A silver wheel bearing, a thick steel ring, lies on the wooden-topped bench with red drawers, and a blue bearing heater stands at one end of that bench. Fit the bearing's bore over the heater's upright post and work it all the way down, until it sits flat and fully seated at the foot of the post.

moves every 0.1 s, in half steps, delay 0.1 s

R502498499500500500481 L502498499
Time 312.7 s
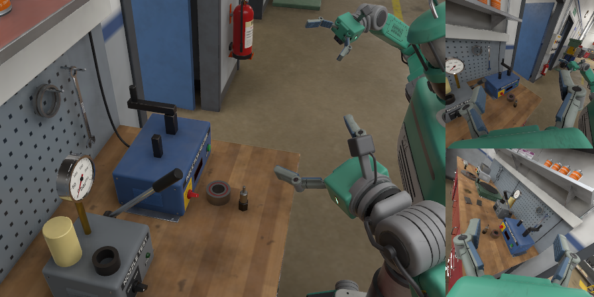C540 R570628522421507438441461571116e677670585 L535605378458507590581459541116e596649271

R496502495498498501500
R482508488493494503500
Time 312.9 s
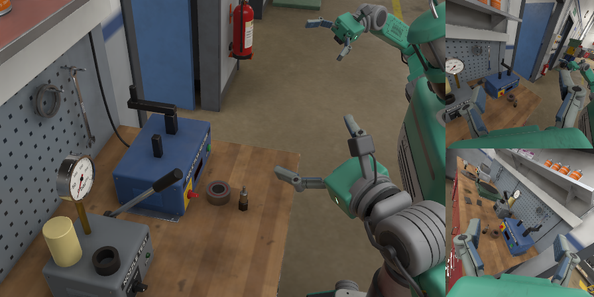C540 R569628521422507438441461571115e677670585 L535605378458507590581459541116e596649271

R461520476486490504500
R443534464482486504500
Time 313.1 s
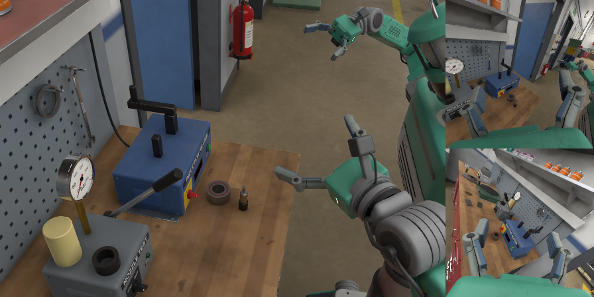C540 R566630519424503435439464570097e674668586 L535605378458507590581459541116e596649271

R433542457481486502500
R433544457482488499500
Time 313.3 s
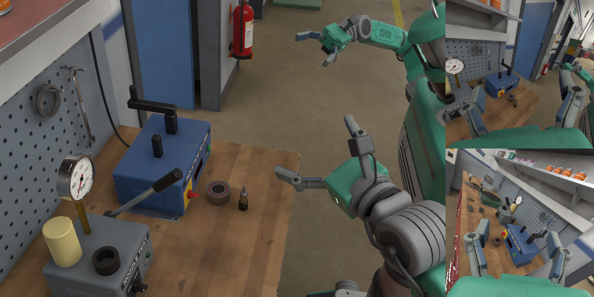C540 R556636514429496430434469569097e668664589 L535605378458507590581459541116e596649271

R441542460486492498500
R454534470491498495500
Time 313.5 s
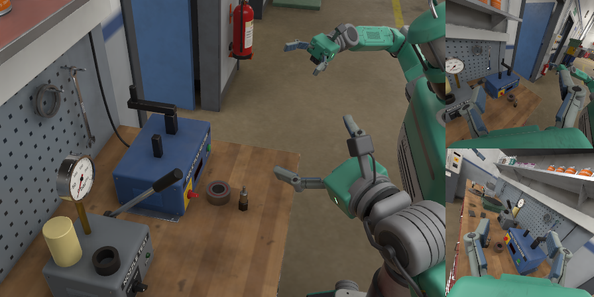C540 R550641510430494429432474569097e661660590 L535605378458507590581459541116e596649271

R467526480496500495500
R474520481498500495500
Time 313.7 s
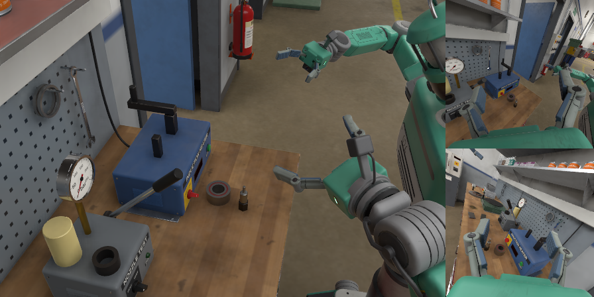C540 R548643508430494429432475569097e657656591 L535605378458507590581459541116e596649271

R474520481498500495500 L504496500
R471522480498500495500
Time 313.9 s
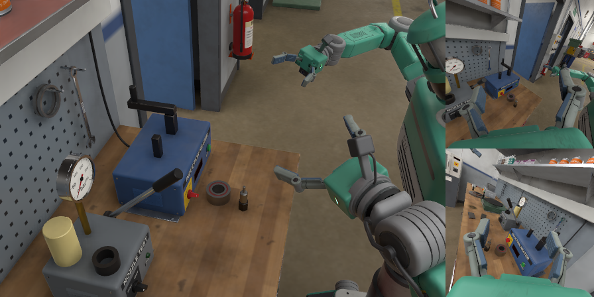C540 R545645506430495429431477569097e653652591 L535605378458507590581459541116e596649271

R471524480498502495500
R473524479499504492500
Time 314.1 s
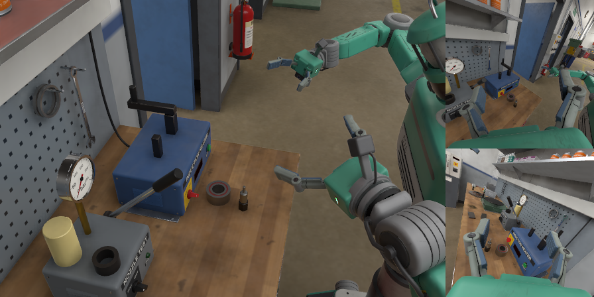C540 R540649504429496429431480570097e649651592 L535605378458507590581459541116e596649271

R473526479498504490500
R473526479498502490500
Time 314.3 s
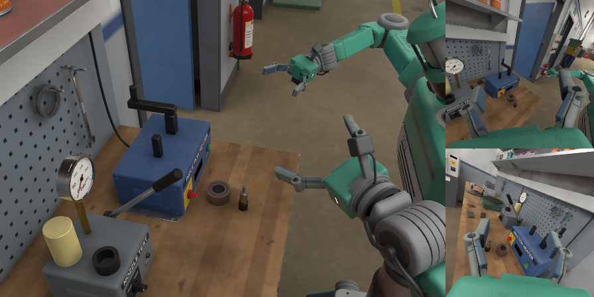C540 R538651502429498430431482570097e644653592 L535605378458507590581459541116e596649271

R470532476500504489500
R454544466503508481500
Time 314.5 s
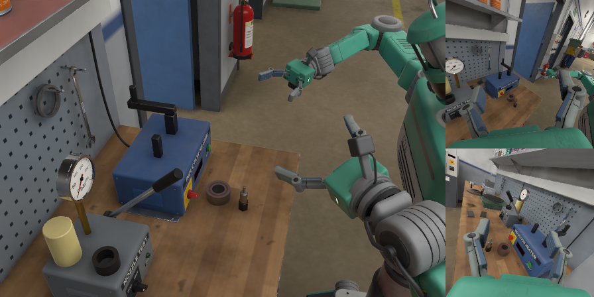C540 R534656499427502431432486572097e639655591 L535605378458507590581459541116e596649271

R440560454504512474500e404532485 Le499500498
R437564451506514469500
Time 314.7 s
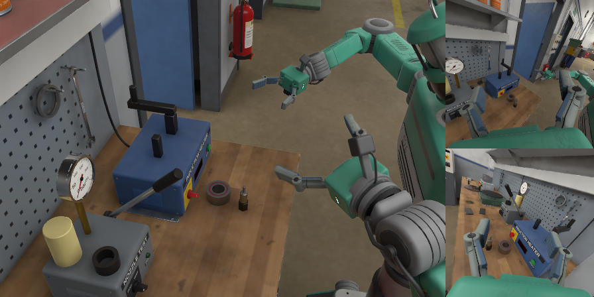C540 R528661495426508433433490574097e629657590 L535604378458507590581459541116e596649271

R442566453508516468500
R451558458510518469500
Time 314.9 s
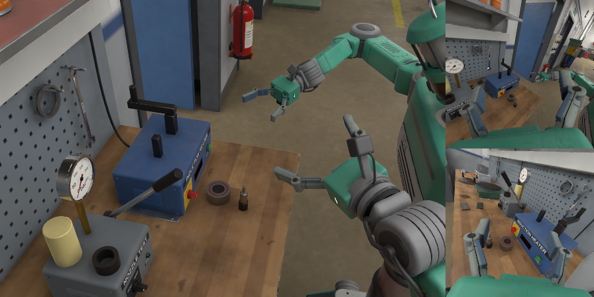C540 R522668490424519438436496577097e619659587 L534605378458507590581458541116e596649271

R456556460510518469500
R460552463510518469500
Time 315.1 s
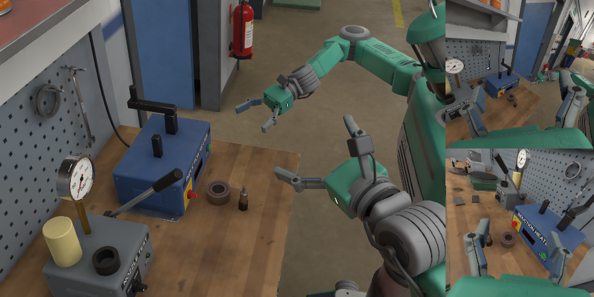C540 R517674486423530444441500581097e610659584 L535605377458507590581459541116e596649271

R463550466512518468500
R465548470512518468500
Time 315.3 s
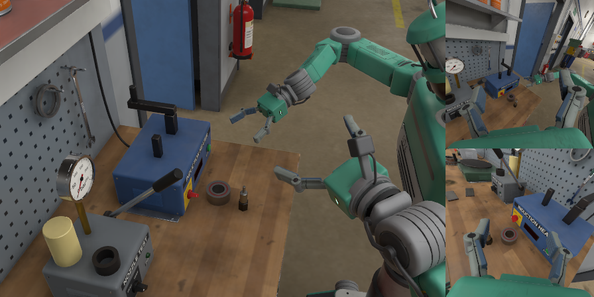C540 R513680482424541450446503584097e601659579 L535605377458507590581459541116e596649271

R467546469513516470500
R469544470513516470500
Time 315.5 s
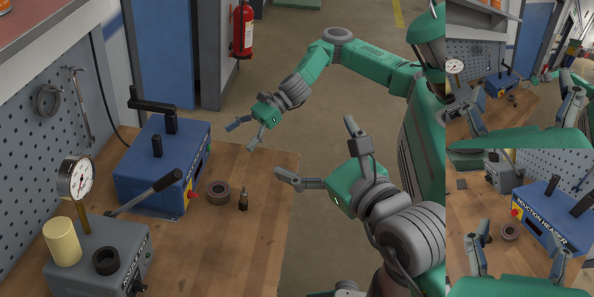C540 R509685478426551456452505588097e593657574 L535605377458507590581459541116e596649271

R470542472515518469500
R473542473515518469500e431490437
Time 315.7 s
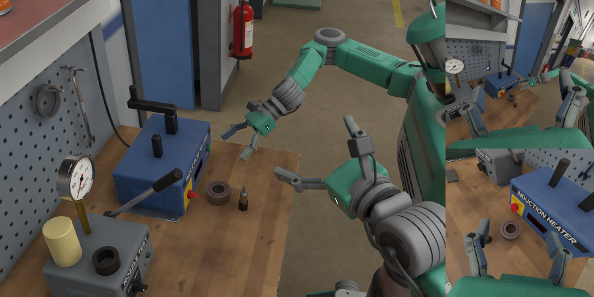C540 R505690475430561464458506591097e586655568 L535605377458507590581459541116e596649271

R473540475513516470500
R476540476513516470500
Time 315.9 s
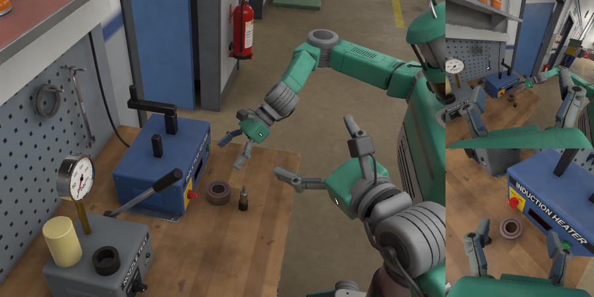C540 R502695472435570471464505593097e579654562 L535605377458507590581459541116e596649271

R477538477516518471500
R480536478515516474500
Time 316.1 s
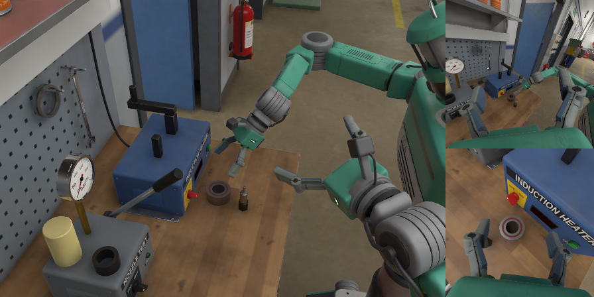C540 R499699470442578479471504596097e573653555 L535605377458507590581459541116e596649271

R482530479512514477500
R487522486509510481500
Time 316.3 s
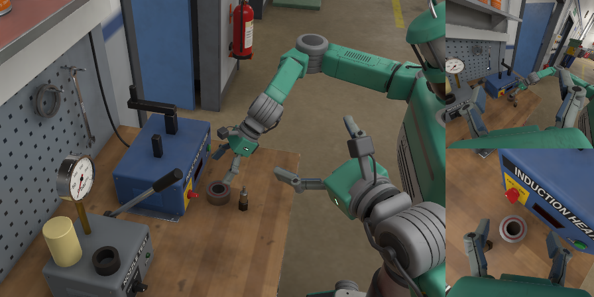C540 R497703467448584486476502597097e569652548 L535605377458507590581458541116e596649271

R494512492508508488500
R499504498504504494500
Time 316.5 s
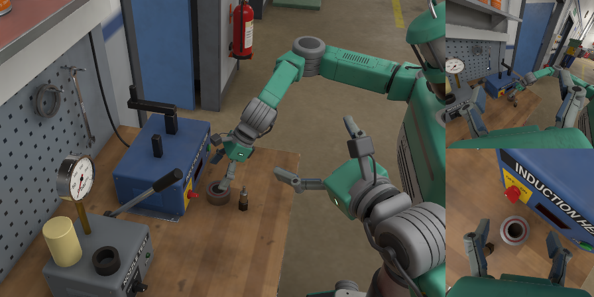C540 R496705466452587490479500598097e566652544 L534605377458507590581458541116e596649271

hold
hold
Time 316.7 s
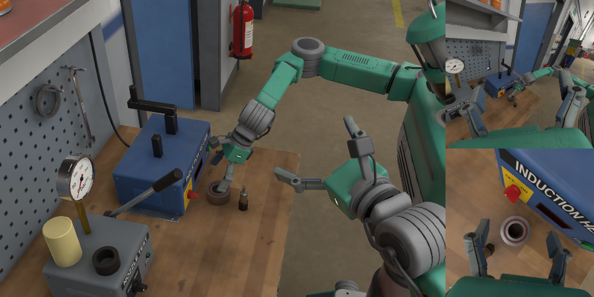C540 R496705466453588490479500598097e566652544 L535605377458507590581459541116e596649271

hold
hold
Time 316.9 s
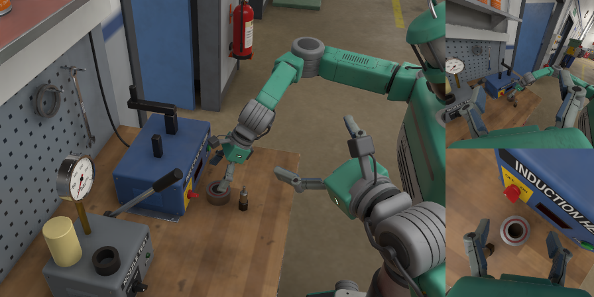C540 R496705466453588490479500598097e566652544 L535605377458507590581459541116e596649271

hold
R503494503
hold
R503494503
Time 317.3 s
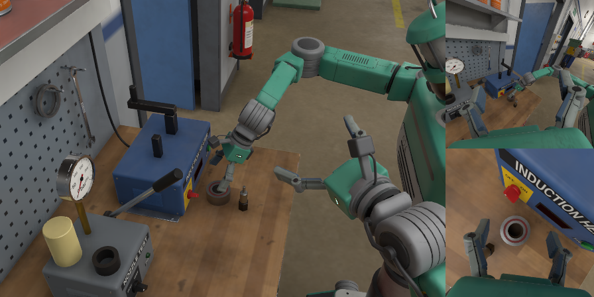C540 R496705466453588490479500598097e566651544 L535605377458507590581459541116e596649271

hold
hold
R503512501
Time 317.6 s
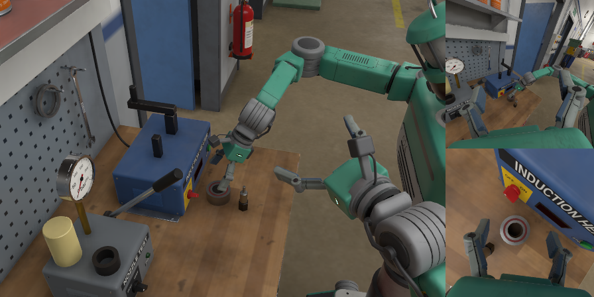C540 R496704466453588490479500598097e566651544 L535605377458507590581459541116e596649271

R502528499
R503546497
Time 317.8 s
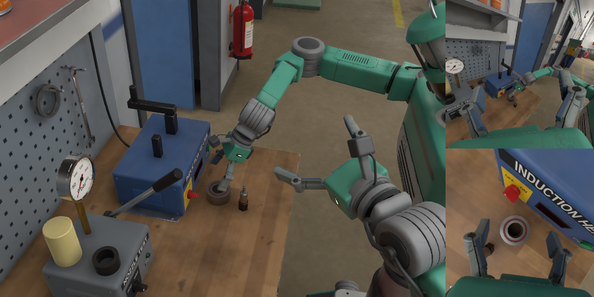C540 R496706466453588490479500598097e566653544 L535605377458507590581459541116e596649271

R501554497
R503552497
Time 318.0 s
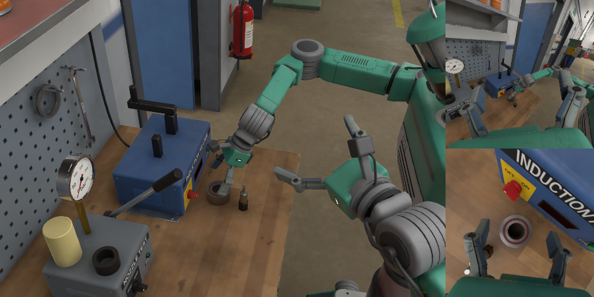C540 R496712465453588490479500598097e566656543 L535605377458507590581459541116e596649271

R501538497499500503500
R502530499
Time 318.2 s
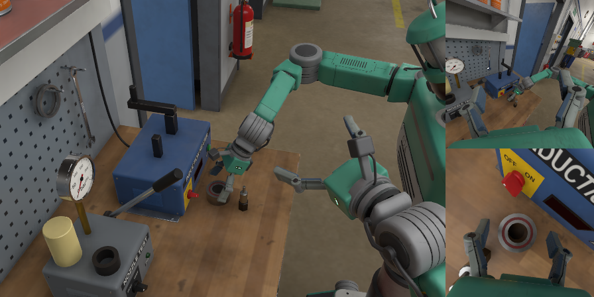C540 R496717465453588490479500598097e565658542 L535605377458507590581459541116e596649271

R501522502
R501512502
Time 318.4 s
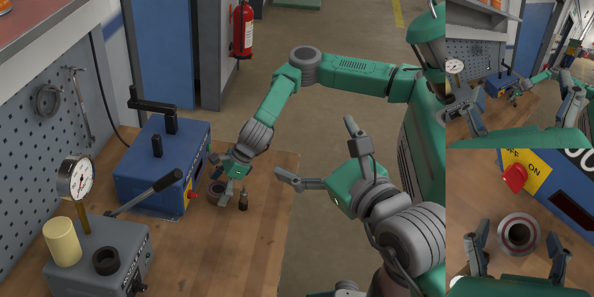C540 R496720465452587490479500598097e565659542 L535605377458507590581459541116e596649271

hold
hold
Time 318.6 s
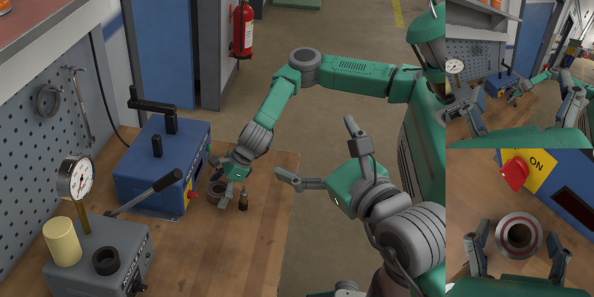C540 R496722465452587490479500598097e565660542 L535605377458507590581459541116e596649271

hold
R503496501500500500460
R503496501500500500460
R503496501500500500460
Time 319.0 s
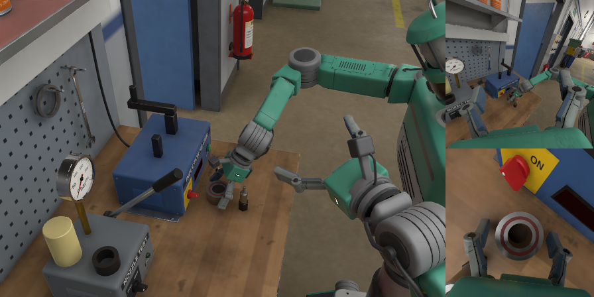C540 R496722465452587490479500598097e565660542 L535605377458507590581459541116e596649271

hold
R503496503500500500460
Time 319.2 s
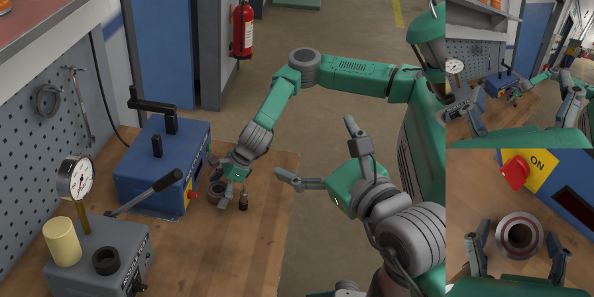C540 R496722465452587490479500598080e565660542 L535605377458507590581459541116e596649271

R503498503500500500460
R503498501500500500490
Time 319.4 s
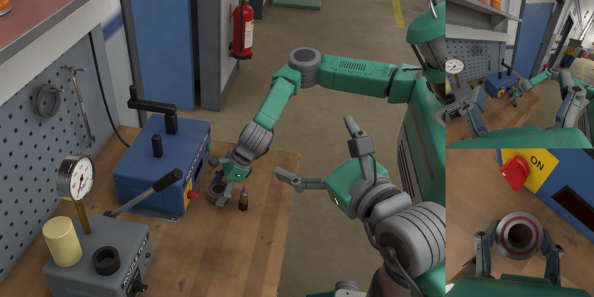C540 R496721465452587490479500598070e565660542 L535605377458507590581459541116e596649271

R503498501500500500490
R503486501500500500490e499504498
R503468501
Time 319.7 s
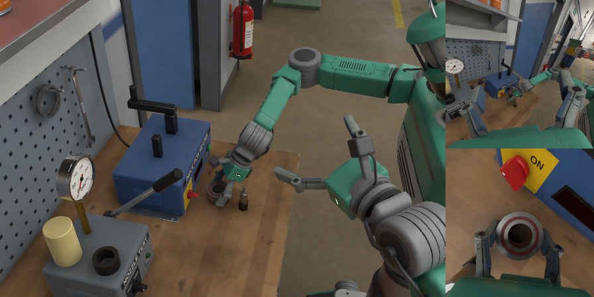C540 R496721465452587490479500598070e565660542 L535605377458507590581459541116e596649271

R501438502498502501500
R503410501
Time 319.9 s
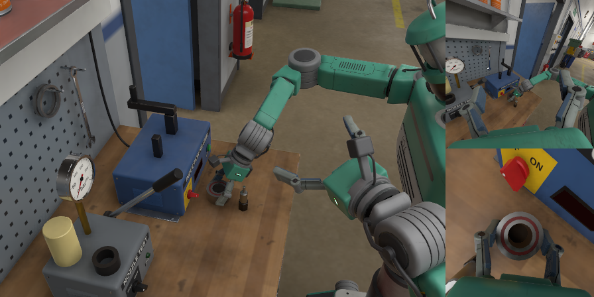C540 R496718465453587490479500598070e566658543 L534605377458507590581458541116e596649271

R503392503500502500500
R497384503500502500500
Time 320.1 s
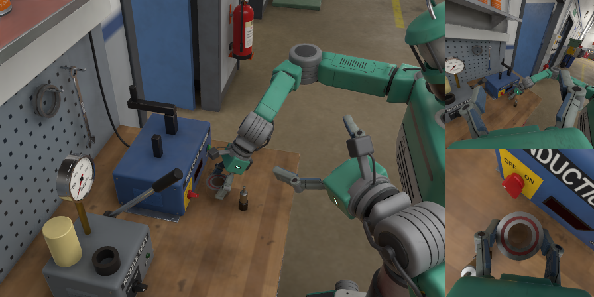C540 R496709465452587490480501598070e566652543 L535605377458507590581459541116e596649271

R489382505500504500500
R483384505e496452482
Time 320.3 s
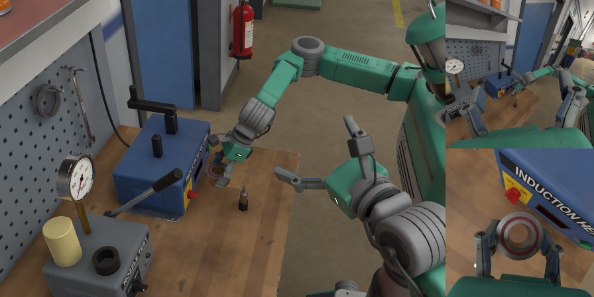C540 R495697465452587490481500598070e566646542 L535605377458507590581459541116e596649271

R475386507500504500500
R465392511
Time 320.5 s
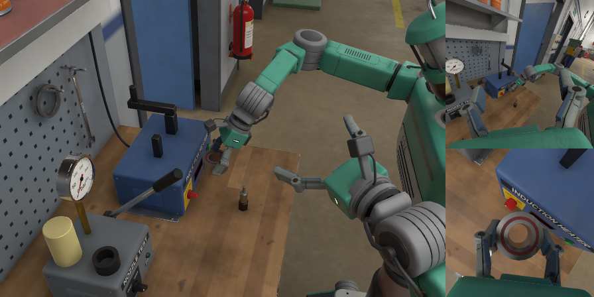C540 R493686466453588491482500598070e566641541 L535605377458507590581459541116e596649271

R447404514501504502500
R427422519
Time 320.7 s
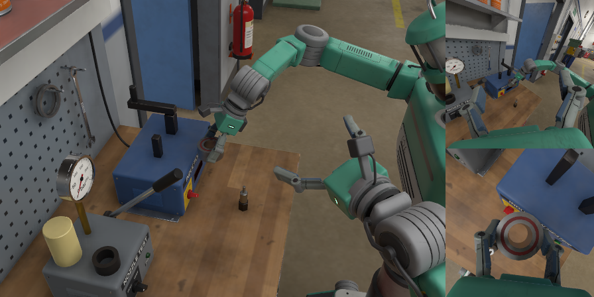C540 R488675467453588492483500599070e565636537 L535605377458507590581459541116e596649271

R412446523500504500500
R403468528498504501500
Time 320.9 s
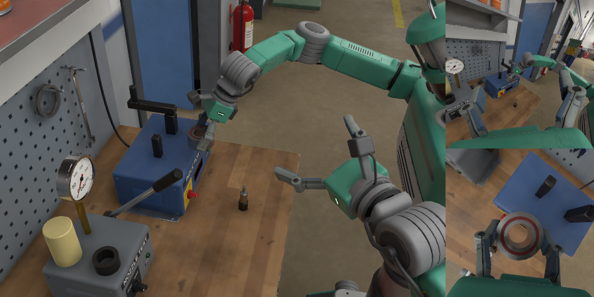C540 R477668469453588493485500599070e563634531 L535605377458507590581459541116e596649271

R402486526499504503500
R405496527
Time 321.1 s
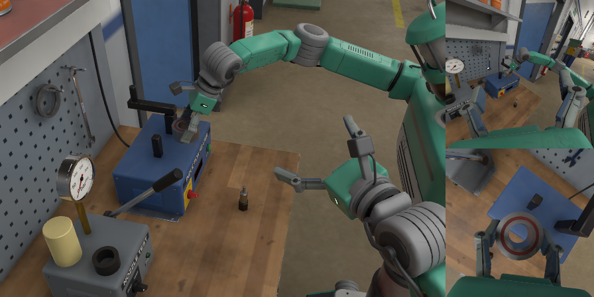C540 R469666471453588492486501599070e561635524 L534605377458507590581458541116e596649271

R422502521502502504500
R444502516
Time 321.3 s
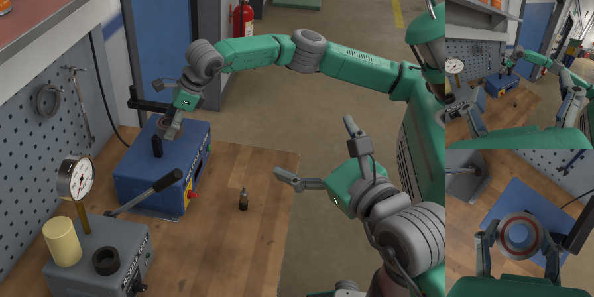C540 R458667474453588493486501599070e558636514 L534605377458507590581458541116e596649271

R470500511
R492496508501502502500
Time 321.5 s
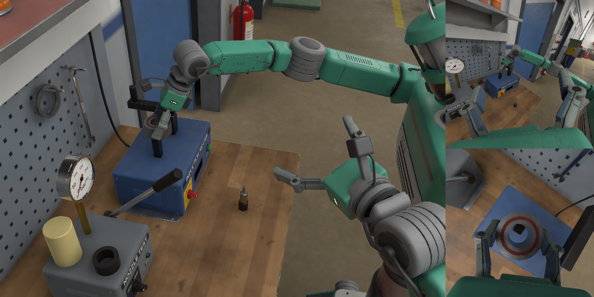C540 R452668475453588493487501599070e557637507 L534605377458507590581458541116e596649271

R504494505
hold
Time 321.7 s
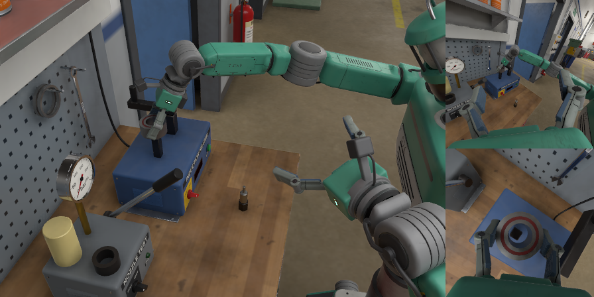C540 R452668475452588494487500599070e557637506 L534605377458507590581458541116e596649271

hold
R512504497
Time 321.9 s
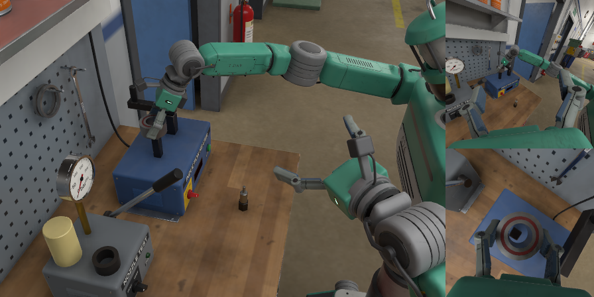C540 R452668475452588494487500599070e557637506 L535605377458507590581459541116e596649271

R515514495
R514520498
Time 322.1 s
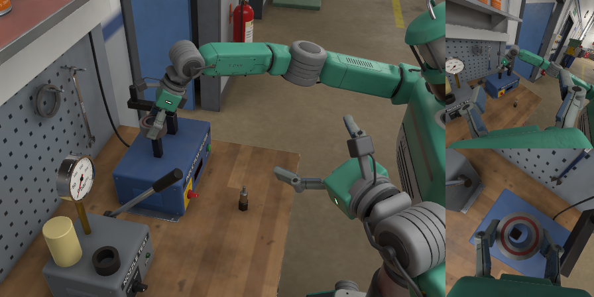C540 R453669474452588494487500599070e557638509 L535605377458507590581459541116e596649271

R510520502
R507528501
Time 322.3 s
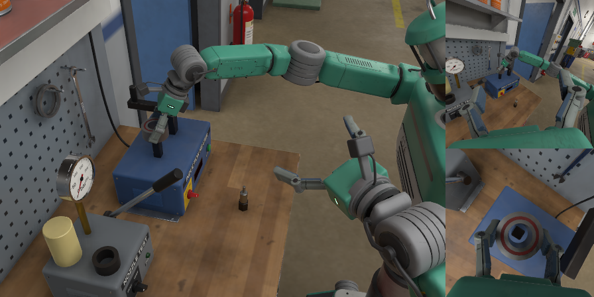C540 R453672474452588494487500599070e557639510 L535605377458507590581459541116e596649271

R505536502
R506546504
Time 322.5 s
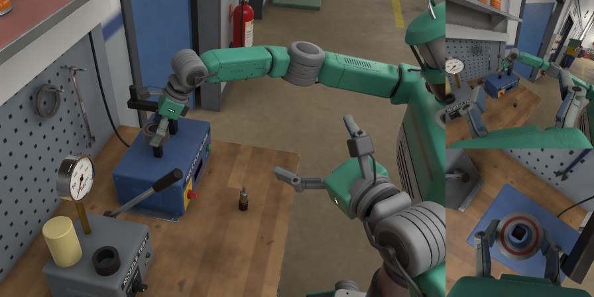C540 R453675474452588494487500599070e557641512 L535605377458507590581459541116e596649271

R506552504
R505544502
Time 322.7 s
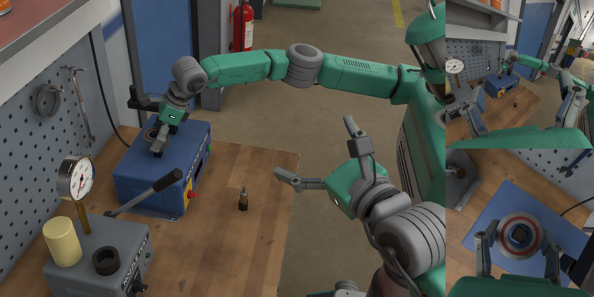C540 R453683474452588494487500599070e557644513 L535605377458507590581459541116e596649271

R505530502
R507518501
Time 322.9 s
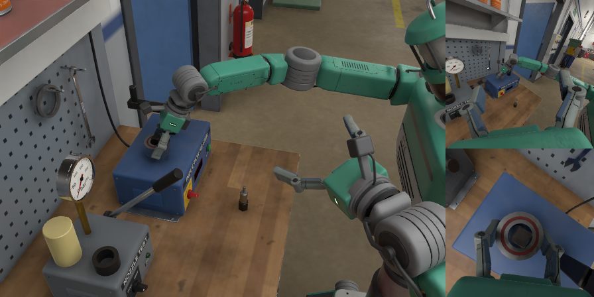C540 R453686474452588494487500599070e557646514 L534605377458507590581458541116e596649271

R507514501
R505506502
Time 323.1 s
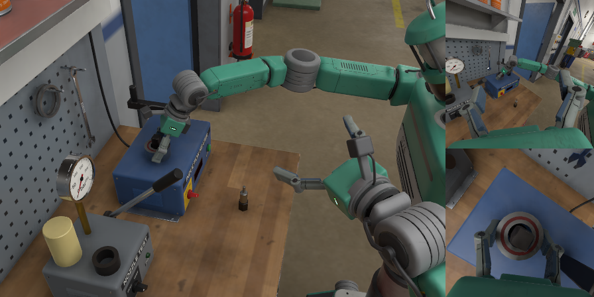C540 R453689474452588494487500599070e557647515 L535605377458507590581459541116e596649271

hold
hold
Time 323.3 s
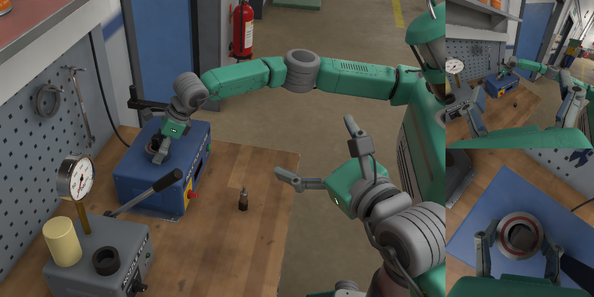C540 R453689474452587494487500599070e557647514 L535605377458507590581459541116e596649271

hold
R503502501500500500527
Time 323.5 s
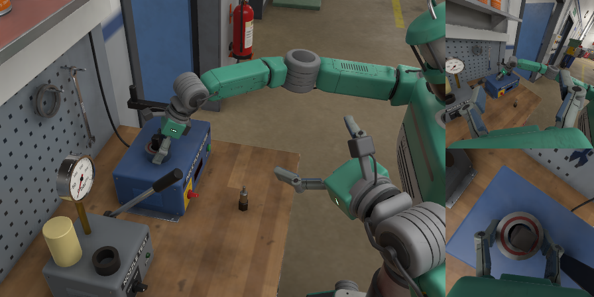C540 R453689474452587494487500599070e557647515 L535605377458507590581459541116e596649271

hold
hold
hold
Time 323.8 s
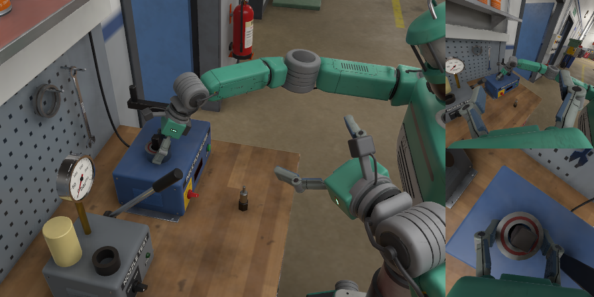C540 R453689474452588494487500599079e557647514 L535605377458507590581459541116e596649271

R505498502
L505496502
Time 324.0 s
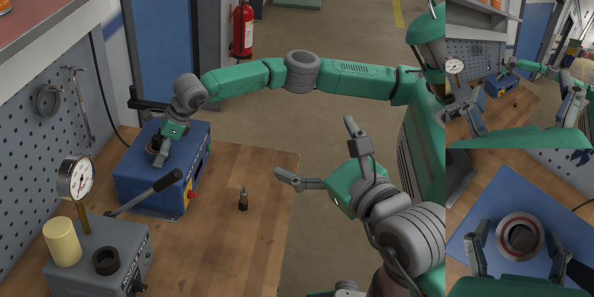C540 R453690474452588494487500599097e557647514 L534605377458507590581458541116e596649271

R508488503
R512474503
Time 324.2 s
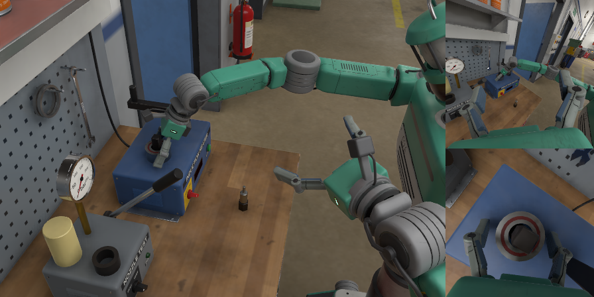C540 R454690474452588494487500599097e557647515 L535605377458507590581459541116e596649271

R523454503
R533436501
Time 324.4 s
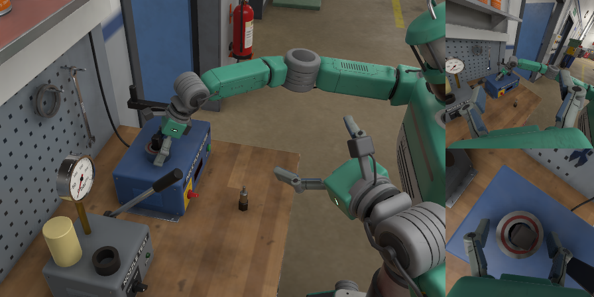C540 R455687474452588494487500599097e557645517 L535605377458507590581459541116e596649271

R543422499e510468524
R550416493
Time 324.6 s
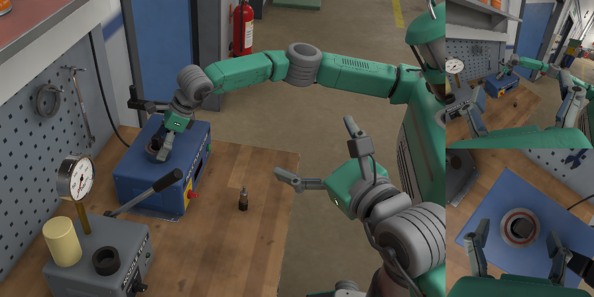C540 R458680474452587494487500599097e559641521 L535605377458507590581459541116e596649271

R551418491
R548422490
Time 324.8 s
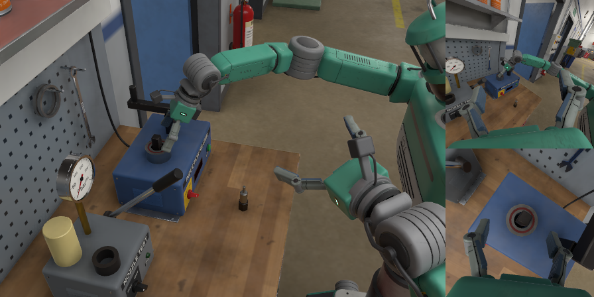C540 R463671473452587494487500599097e560637524 L535605377458507590581459541116e596649271

R540438491
R529454496
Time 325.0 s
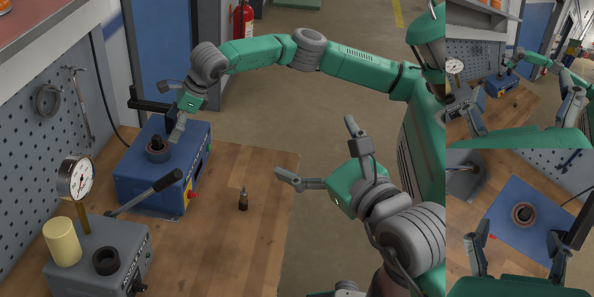C540 R468664472452587494487500599097e562633525 L535605377458507590581459541116e596649271

R517474499
R509488500
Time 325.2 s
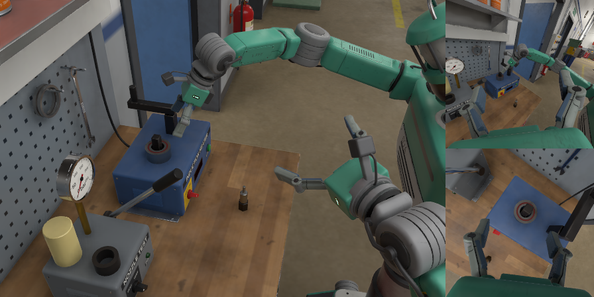C540 R470660472452587494487500599097e562631526 L535605377458507590581459541116e596649271

hold
R503496501
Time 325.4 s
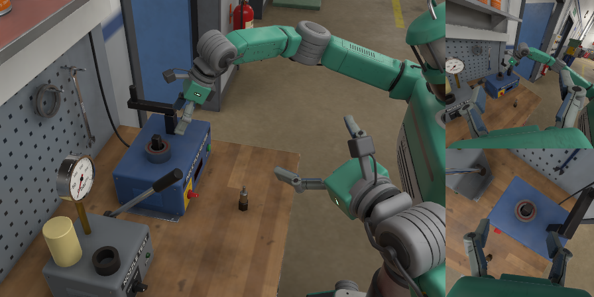C540 R470659472452588494487500599097e562631526 L535605377458507590581459541116e596649271

hold
hold
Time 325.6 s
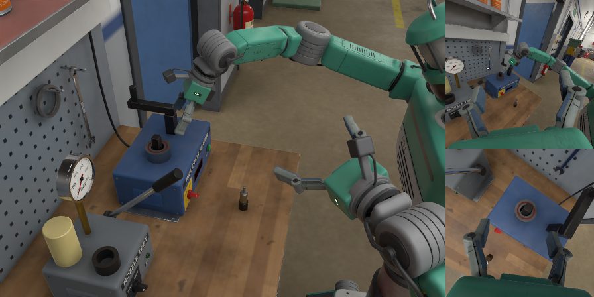C540 R470659472452588494487500599097e562631526 L535605377458507590581459541116e596649271

hold
hold
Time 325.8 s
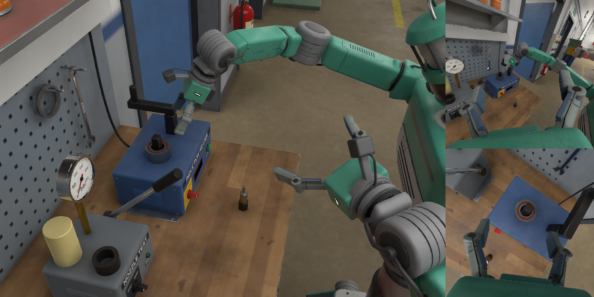C540 R470659471452588494487500599097e562631526 L535605377458507590581459541116e596649271

hold
hold
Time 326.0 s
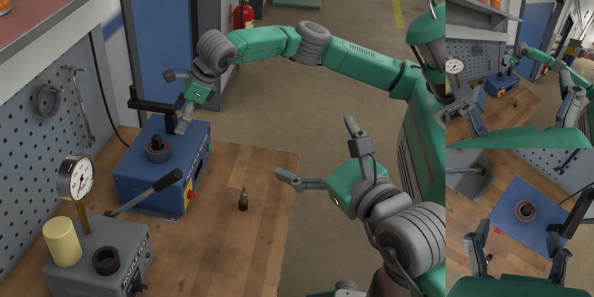C540 R470659471452588494487500599097e562631526 L535605377458507590581459541116e596649271

hold
hold
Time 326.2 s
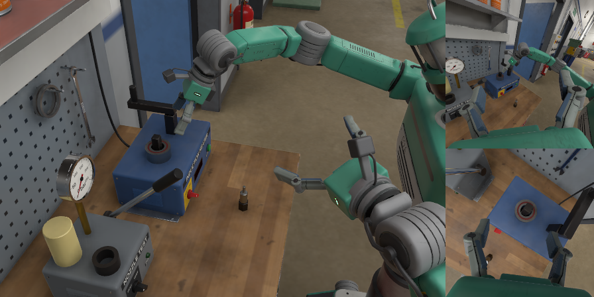C540 R470659471452588494487500599097e562631526 L535605377458507590581459541116e596649271

hold
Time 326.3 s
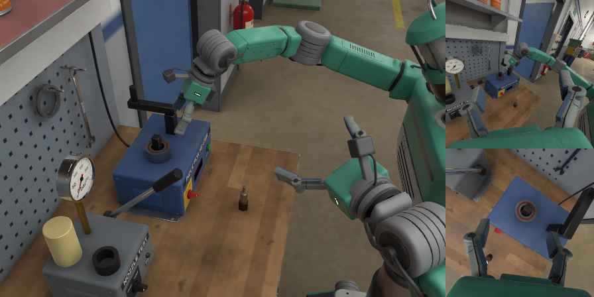C540 R470659471452588494487500599097e562631526 L535605377458507590581459541116e596649271

hold
hold
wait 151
done
